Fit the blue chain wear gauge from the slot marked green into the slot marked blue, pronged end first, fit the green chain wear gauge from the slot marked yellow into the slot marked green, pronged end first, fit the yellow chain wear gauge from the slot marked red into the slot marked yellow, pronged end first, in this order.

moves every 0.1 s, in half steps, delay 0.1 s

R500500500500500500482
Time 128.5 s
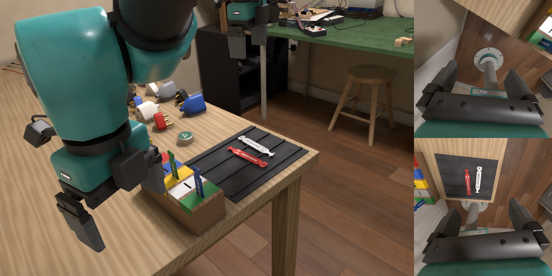C532 R521559436500600500558500581093 L467570318500600500558500582094

R498502496500494500500
R494502489500484500469
R487506475500478500500
R481510461500474500469
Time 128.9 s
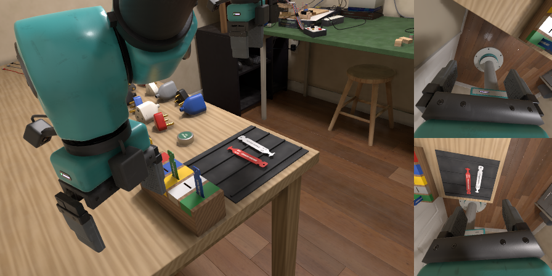C532 R520560434499600500549500587062 L467570318500600500558500582094

R474514448500470500500
R468518434500468500475
R462520426500468500500
R462522426500466500500
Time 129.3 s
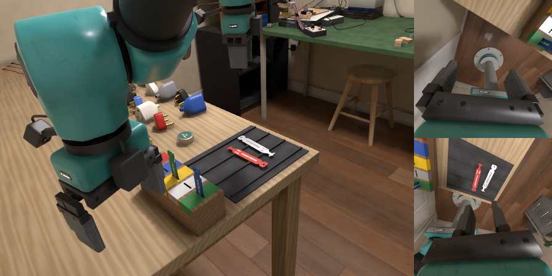C532 R513564420500600500528500596028 L467570318500600500558500582094

R463522424500464500500
R463522424500464500500
R463526424499464499500
R462526423499464499500
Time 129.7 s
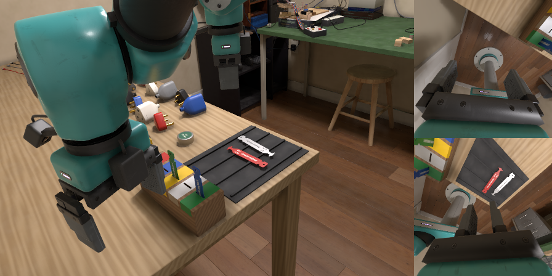C532 R503570401500600500496500600028 L466570318500600500558500582094

R462526426500462500500
R463528427499464501500
R463532427499464501500
R465534426500464500500
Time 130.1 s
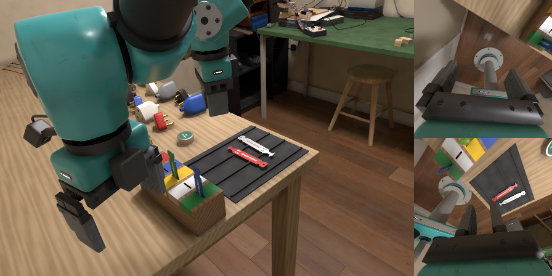C532 R495577384500600500468500595028 L466570318500600500558500582094

R466534430500466500500
R465538431500468500500
R470536441500470500500
R476534452500470500500
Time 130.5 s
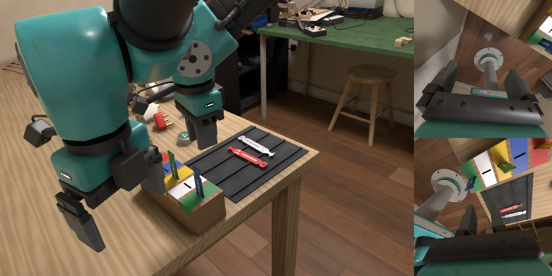C532 R488585370500600501446500584028 L467570318500600500558500582094

R484526467499474501500
R489516479499476501500
R495508490500484500500
R498504496500494500500
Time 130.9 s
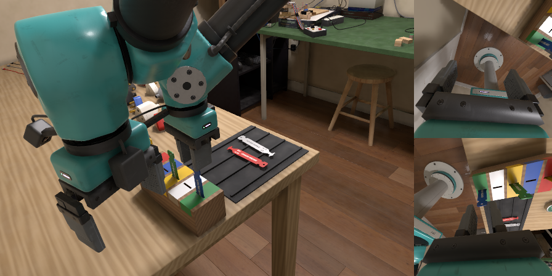C532 R486588366500600500434500575028 L467570318500600500558500582094

hold
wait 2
R499504499
R496508499
R497518500
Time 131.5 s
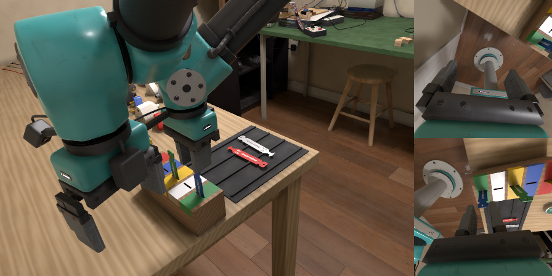C532 R486589366500600500434500575028 L466570318500600500558500582094

R500526500
R501532499
R501530499
R500522500
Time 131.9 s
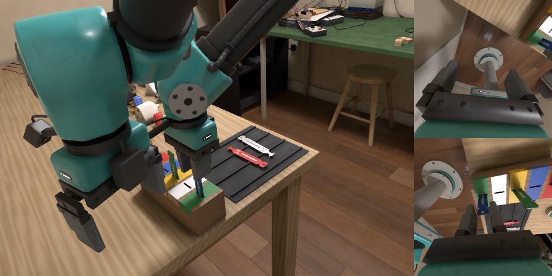C532 R486595366500600500434500575028 L467570318500600500558500582094

R500514500
hold
hold
R500500500500500500472
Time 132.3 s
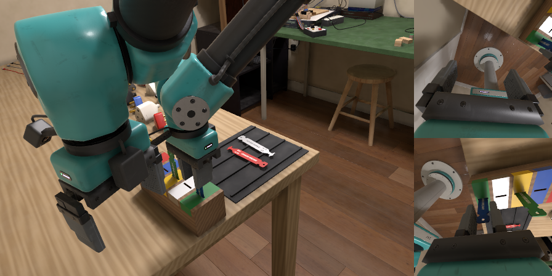C532 R486597366500600500434500575028 L467570318500600500558500582094

hold
hold
hold
hold
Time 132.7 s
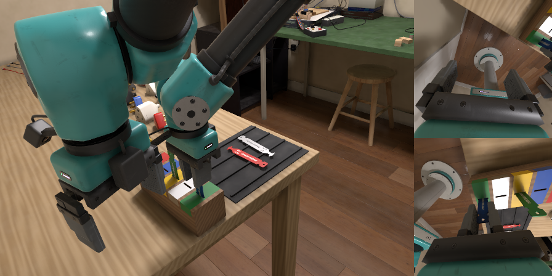C532 R486597366500600500434500575021 L467570318500600500558500582094

hold
R500492500
R500482500
R500468500
R500456500
R500448500
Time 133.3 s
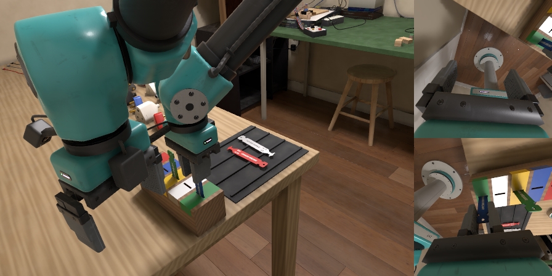C532 R486592366500600500434500575021 L467570318500600500558500582094

R500446500
R499450501
R500456503
R501470514
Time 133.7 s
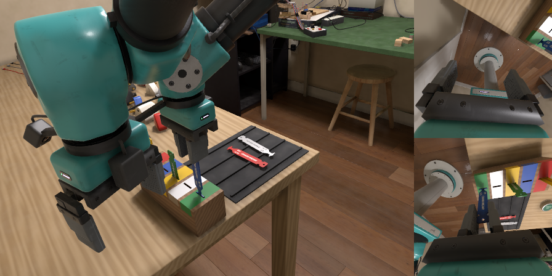C532 R486581366500600500434500575021 L466570318500600500558500582094

R500484530
R491494546
R478496558
R461500565
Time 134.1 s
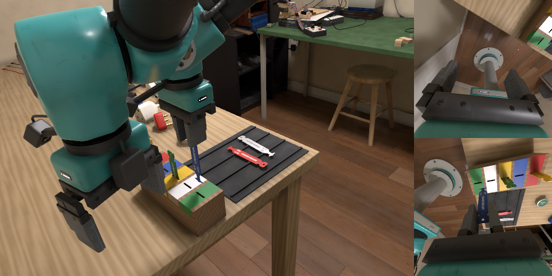C532 R484577375500600500434500575021 L467570318500600500558500582094

R449504567
R441506557
R443508546
R449510527
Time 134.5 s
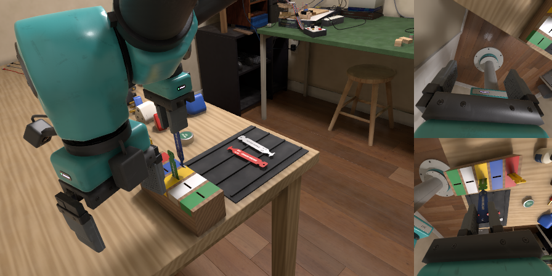C532 R472578388500600500434500575021 L467570318500600500558500582094

R457512515
R472512504
R487512499
hold
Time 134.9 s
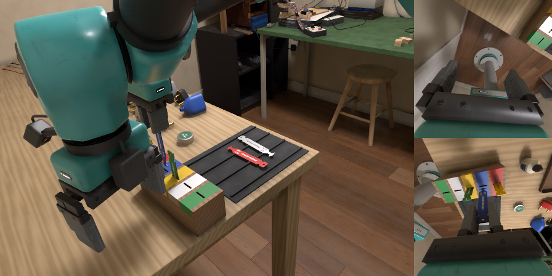C532 R465580390500600500434500575021 L467570318500600500558500582094

R499502499
hold
hold
R500500500
R501504501
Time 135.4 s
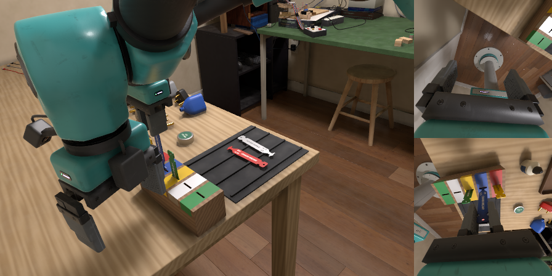C532 R465581389500600500434500575021 L466570318500600500558500582094

R503506500
R501506499
R500508500
R500510500
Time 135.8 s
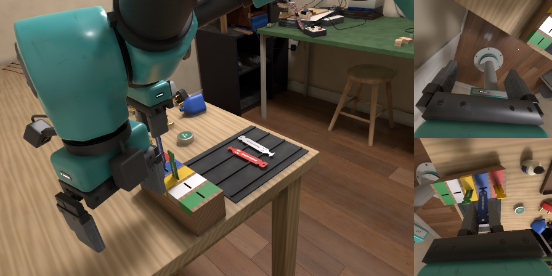C532 R465583390500600500434500575021 L467570318500600500558500582094

R500506500
hold
hold
hold
R500512500
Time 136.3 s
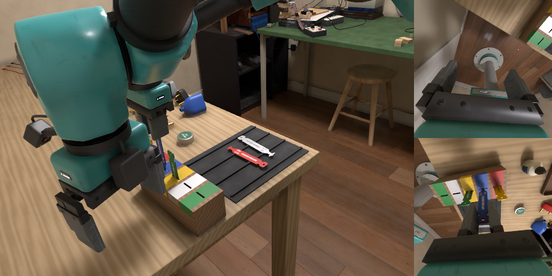C532 R465583389500600500434500575021 L467570318500600500558500582094

R500526500
R500538500
R500542500
R500544500
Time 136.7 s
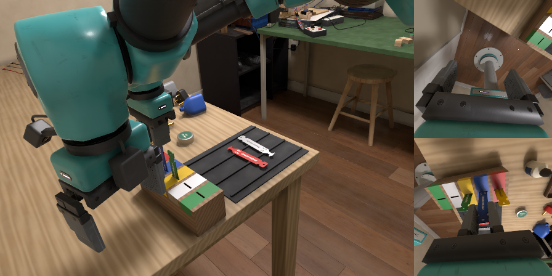C532 R465591389500600500434500575021 L467570318500600500558500582094

R500538500
R500526500
R500514500
R500506500
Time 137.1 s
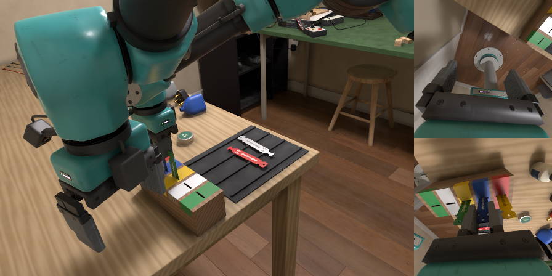C532 R465597389500600500434500575021 L467570318500600500558500582094

hold
hold
R500502500500500500510
R500502500500500500507
hold
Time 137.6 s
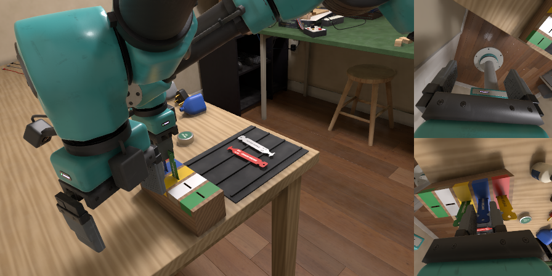C532 R465597389500600500434500575031 L467570318500600500558500582094

hold
hold
hold
R500490500
R500480500
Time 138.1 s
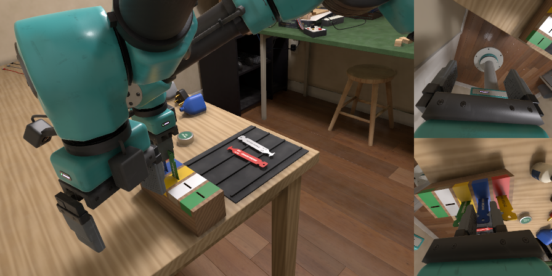C532 R465597389500600500434500575028 L467570318500600500558500582094

R500464500
R501454499
R509458490
R519476479499500499500
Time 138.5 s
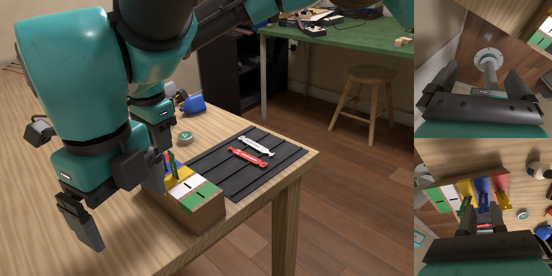C532 R466588388500600500434500575028 L467570318500600500558500582094

R525490469
R528500466
R521506476
R511510488
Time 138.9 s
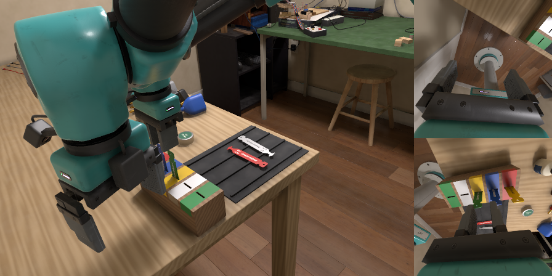C532 R471587382500600500434500575028 L467570318500600500558500582094

R504508496
hold
hold
hold
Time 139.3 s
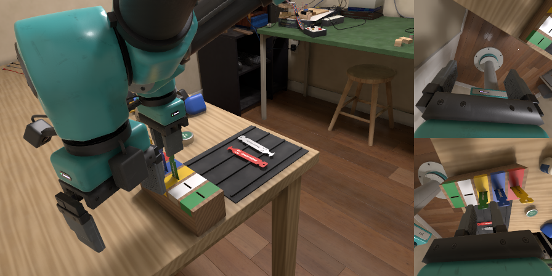C532 R472588382500600499434501575028 L467570318500600500558500582094

R500504500
R500510500
R500518500
R500524500
R500528500
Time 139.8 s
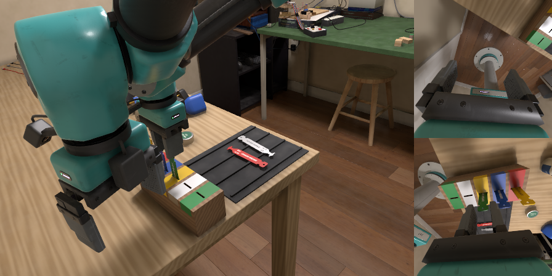C532 R472591382500600499434501575028 L467570318500600500558500582094

R500528500
R500522500
R500512500
R500506500
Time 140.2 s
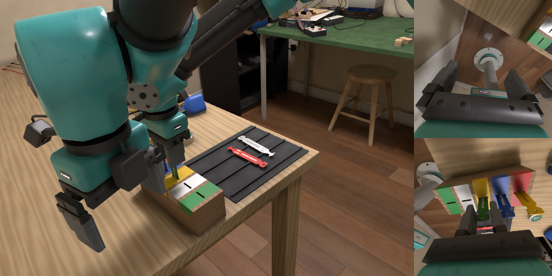C532 R472597382500600499434501575028 L467570318500600500558500582094

hold
hold
R500498500500500500472
hold
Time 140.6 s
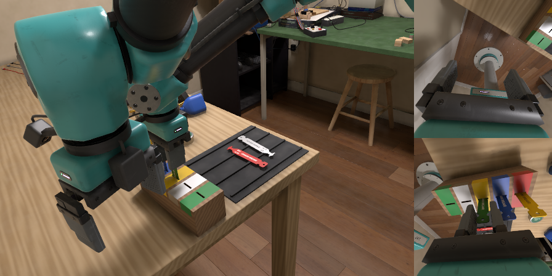C532 R472597382500600499434501575028 L467570318500600500558500582094

hold
hold
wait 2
R500492500
R499482501
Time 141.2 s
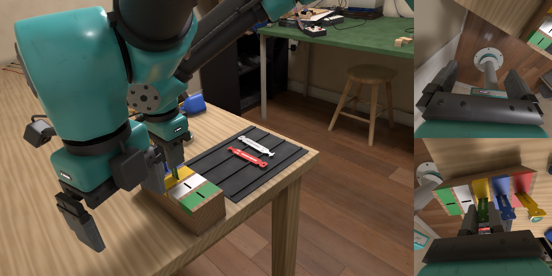C532 R472596382500600499434501575021 L466570318500600500558500582094

R499468501
R500456500
R500448500
R500446500
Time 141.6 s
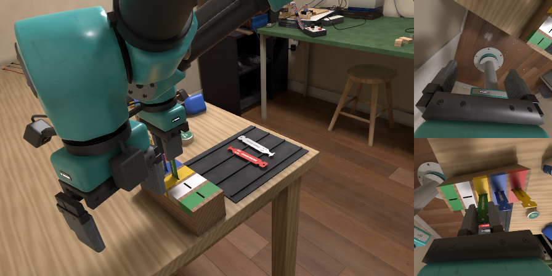C532 R472589382500600499434501575021 L467570318500600500558500582094

R500450500
R501456499
R507470490
R516482479
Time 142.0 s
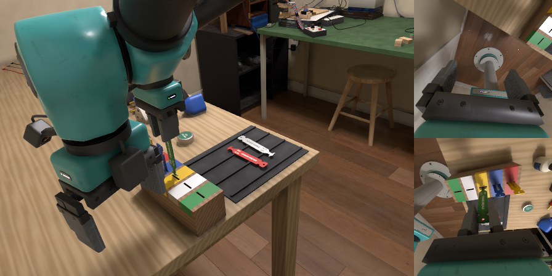C532 R472578381500600499434501575021 L467570318500600500558500582094

R528492469
R536498460
R541502454
R541504454500500500500
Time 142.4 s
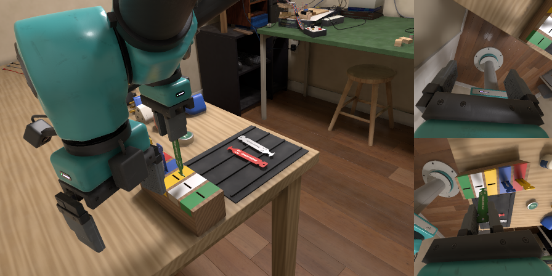C532 R479577374500600500434500575021 L466570318500600500558500582094

R533508463
R524512470
R513514485
R505510494
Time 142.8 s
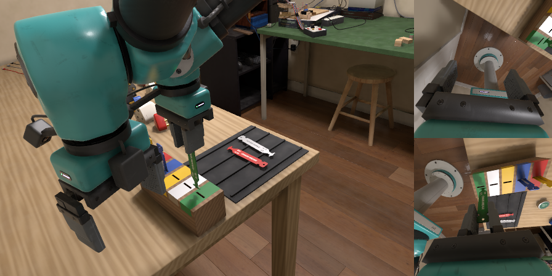C532 R486579366500600500434500575021 L467570318500600500558500582094

R501506499
hold
hold
R500504500
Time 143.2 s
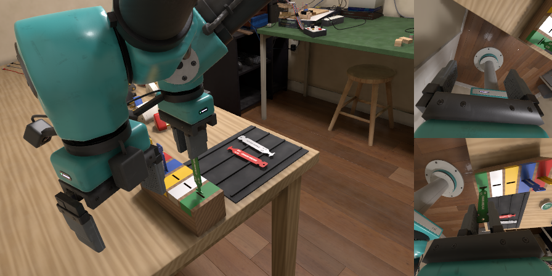C532 R486580366500600500434500575021 L467570318500600500558500582094

R500506500
R500508500
R500508500
R500508500
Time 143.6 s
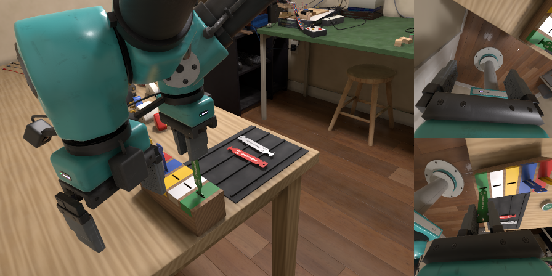C532 R486582366500600500434500575021 L467570318500600500558500582094

R500508500
hold
hold
hold
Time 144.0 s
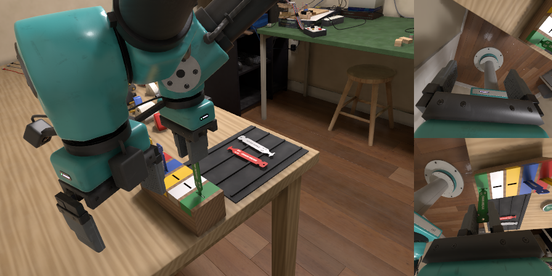C532 R486583366500600500434500575021 L467570318500600500558500582094

R500512500
R500526500
R500538500
R500544500
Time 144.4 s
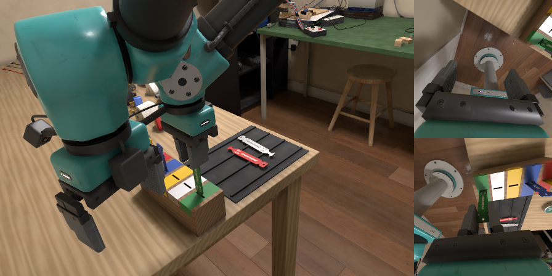C532 R486590366500600500434501575021 L466570318500600500558500582094

R501542501
R500536500
R500526500
R500516500
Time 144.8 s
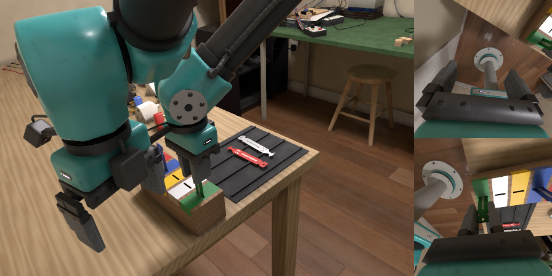C532 R486596366500600500434500575021 L467570318500600500558500582094

hold
hold
R500502500500500500510
R500502500500500500507
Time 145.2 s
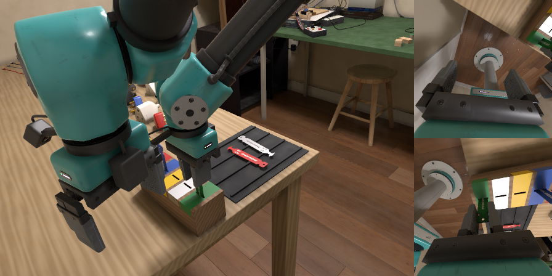C532 R486597366500600500434500575023 L467570318500600500558500582094

hold
hold
hold
hold
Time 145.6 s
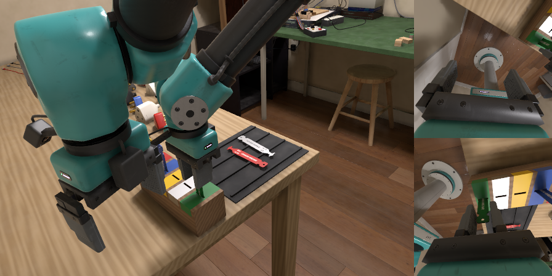C532 R486597366500600500434500575028 L467570318500600500558500582094

hold
R500490500
R500478500
R500464500
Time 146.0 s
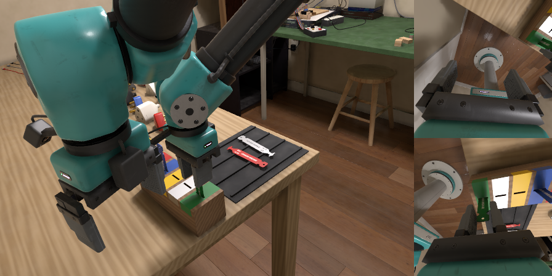C532 R486594366500600500434500575028 L466570318500600500558500582094

R497458503
R483464519
R465478539
R448488558
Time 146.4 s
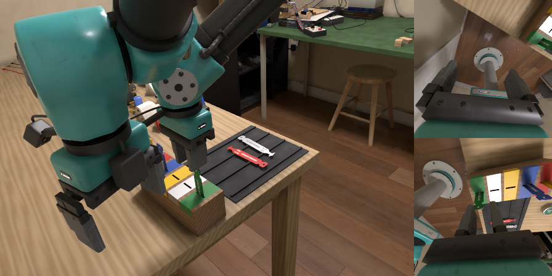C532 R482587370500600500434500575028 L467570318500600500558500582094

R438494573
R432500579
R431504578
R435508573
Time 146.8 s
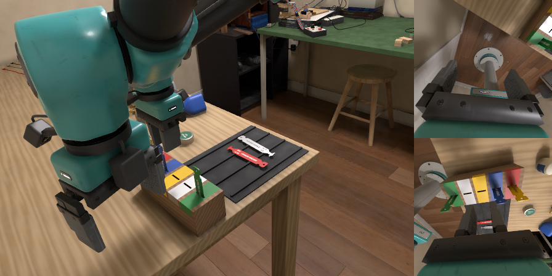C532 R465587389501600499434501575028 L467570318500600500558500582094

R447508562
R463508542
R477510525
R489506512
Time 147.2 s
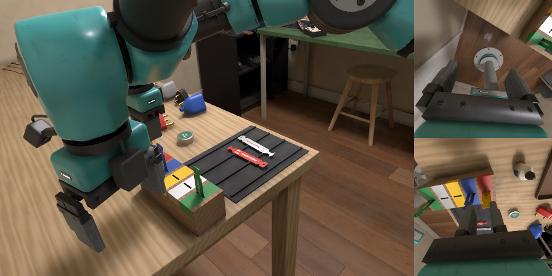C532 R458588397500600499434501575028 L467570318500600500558500582094

hold
hold
hold
R500504500
R500508500
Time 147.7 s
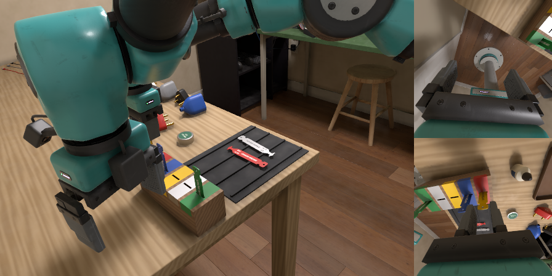C532 R458589397500600500434500575028 L466570318500600500558500582094

R500518500
R501524499
R501528499
R500526500
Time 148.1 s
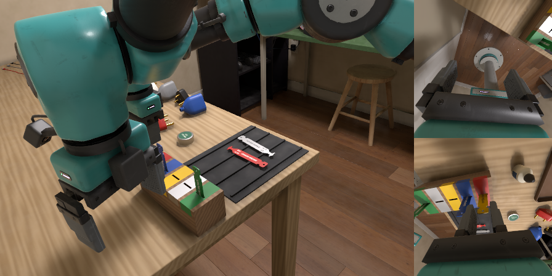C532 R458594397500600500434500575028 L467570318500600500558500582094

R500520500
R500512500
R500506500
hold
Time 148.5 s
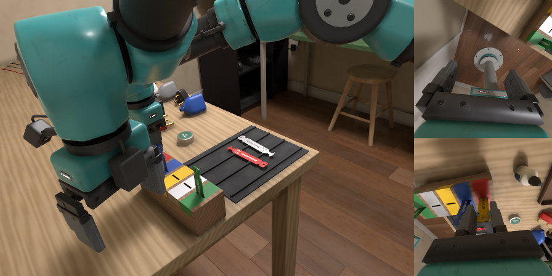C532 R458597397500600500434500575028 L467570318500600500558500582094

hold
R500500500500500500472
hold
hold
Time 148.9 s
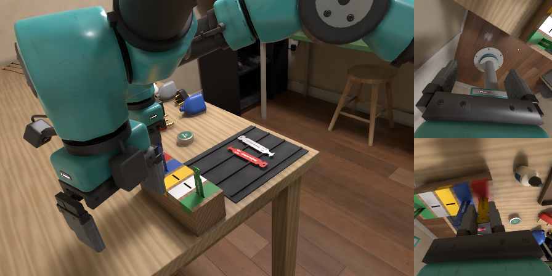C532 R458597397500600500434500575022 L467570318500600500558500582094

hold
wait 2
R500492500
R499482501
R499468501
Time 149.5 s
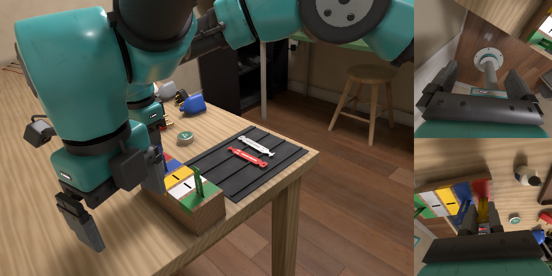C532 R458595397500600500434500575021 L467570318500600500558500582094

R500458500
R500446500
R500446500
R500448500
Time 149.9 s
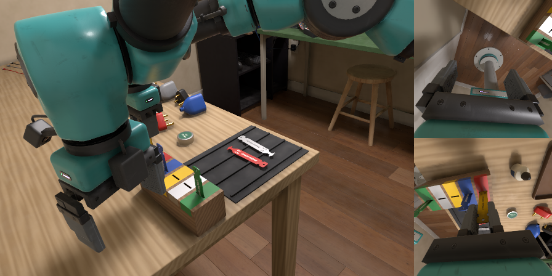C532 R458584397500600500434500575021 L467570318500600500558500582094

R503456500
R514470502
R528484501
R543492488
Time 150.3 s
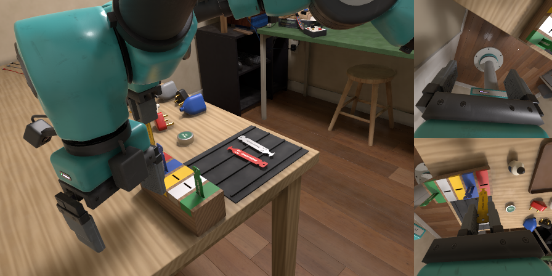C532 R461577398500600500434500575021 L467570318500600500558500582094

R552496472
R550500453
R539504444
R522508445
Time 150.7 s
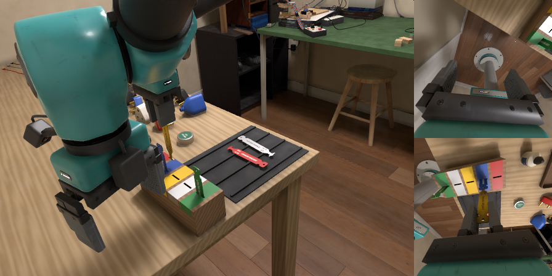C532 R472578387500600500434500575021 L467570318500600500558500582094

R505512456
R497512473
R495510488
hold
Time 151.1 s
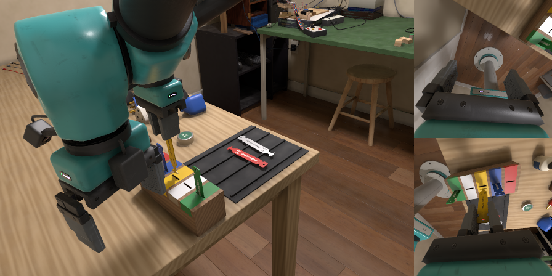C532 R472580382500600500434500575021 L467570318500600500558500582094

R499502499
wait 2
R500504500
R501508499
R501508499
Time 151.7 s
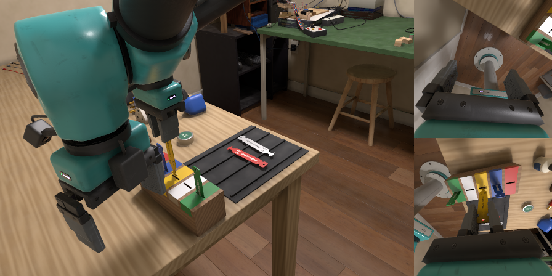C532 R472581382500600500434500575021 L467570318500600500558500582094

R500506500
R500508500
R500510500
hold
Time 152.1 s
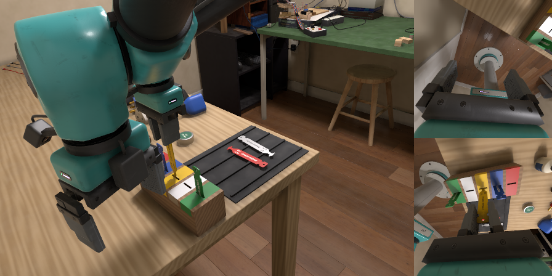C532 R472583381500600500434500575021 L467570318500600500558500582094

hold
hold
R500512500
R500526500
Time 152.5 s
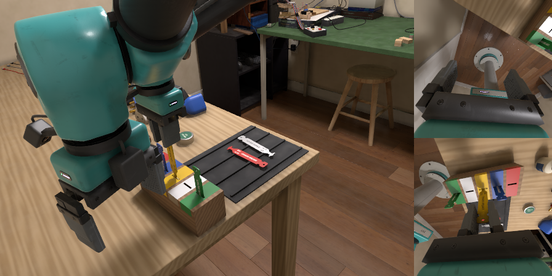C532 R472584381500600500434500575021 L467570318500600500558500582094

R500538500
R501542499
R500542500
R500538500
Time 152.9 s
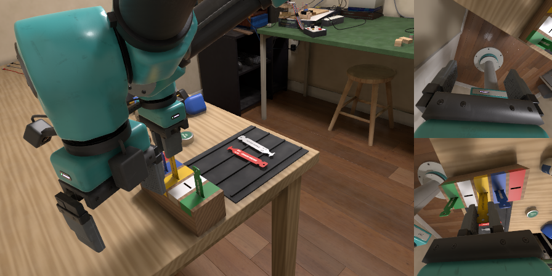C532 R472592381500600500434500575021 L467570318500600500558500582094

R500526500
R500514500
R500506500
hold
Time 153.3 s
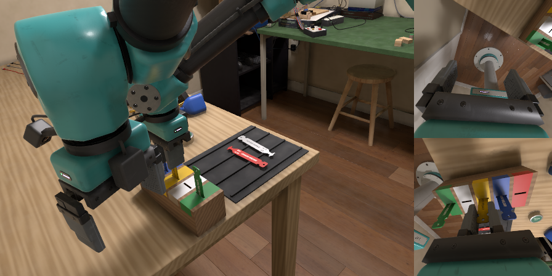C532 R472597381500600500434500575021 L467570318500600500558500582094

R500502500
hold
R500502500500500500510
R500502500500500500507
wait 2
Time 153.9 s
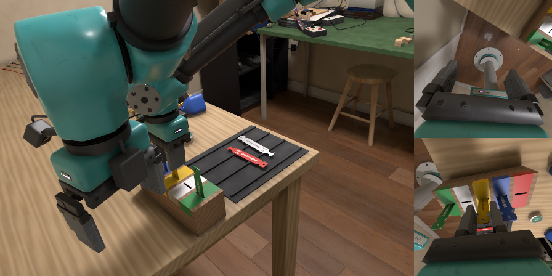C532 R472597381500600500434500575028 L467570318500600500558500582094

hold
hold
R500490500
R500478500
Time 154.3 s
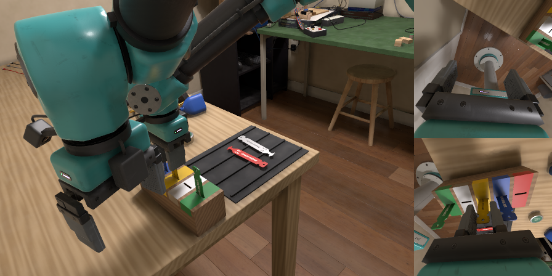C532 R472596381500600500434500575028 L467570318500600500558500582094

R500464500
R500454500
R504450498
R509450492
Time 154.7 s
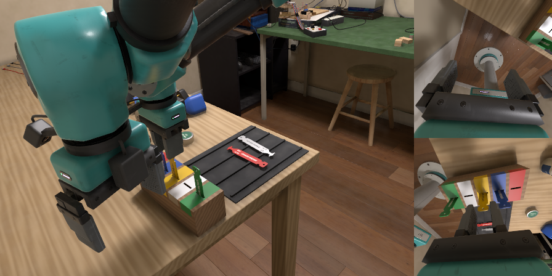C532 R473586381500600500434500575028 L467570318500600500558500582094

R522444485
R534440474
R538446472
R537460474
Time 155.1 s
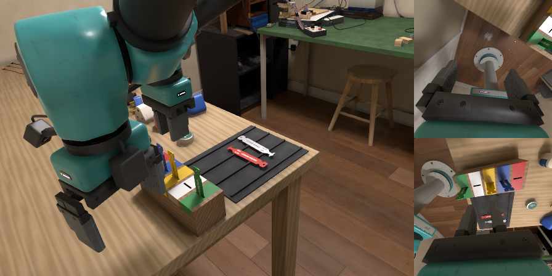C532 R479575376500600500434500575028 L467570318500600500558500582094

R527474481
R516486488
R508494494
hold
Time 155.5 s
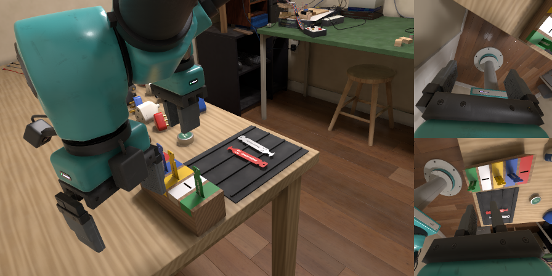C532 R483571373500600500434500575028 L467570318500600500558500582094

hold
hold
hold
hold
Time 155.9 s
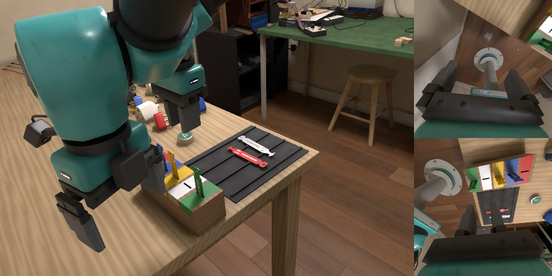C532 R483571373500600500434500575028 L467570318500600500558500582094

hold
hold
hold
hold
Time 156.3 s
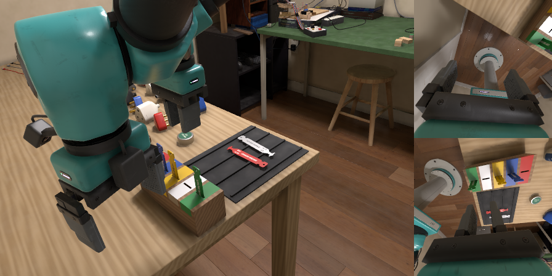C532 R483571373500600500434500575028 L467570318500600500558500582094

done
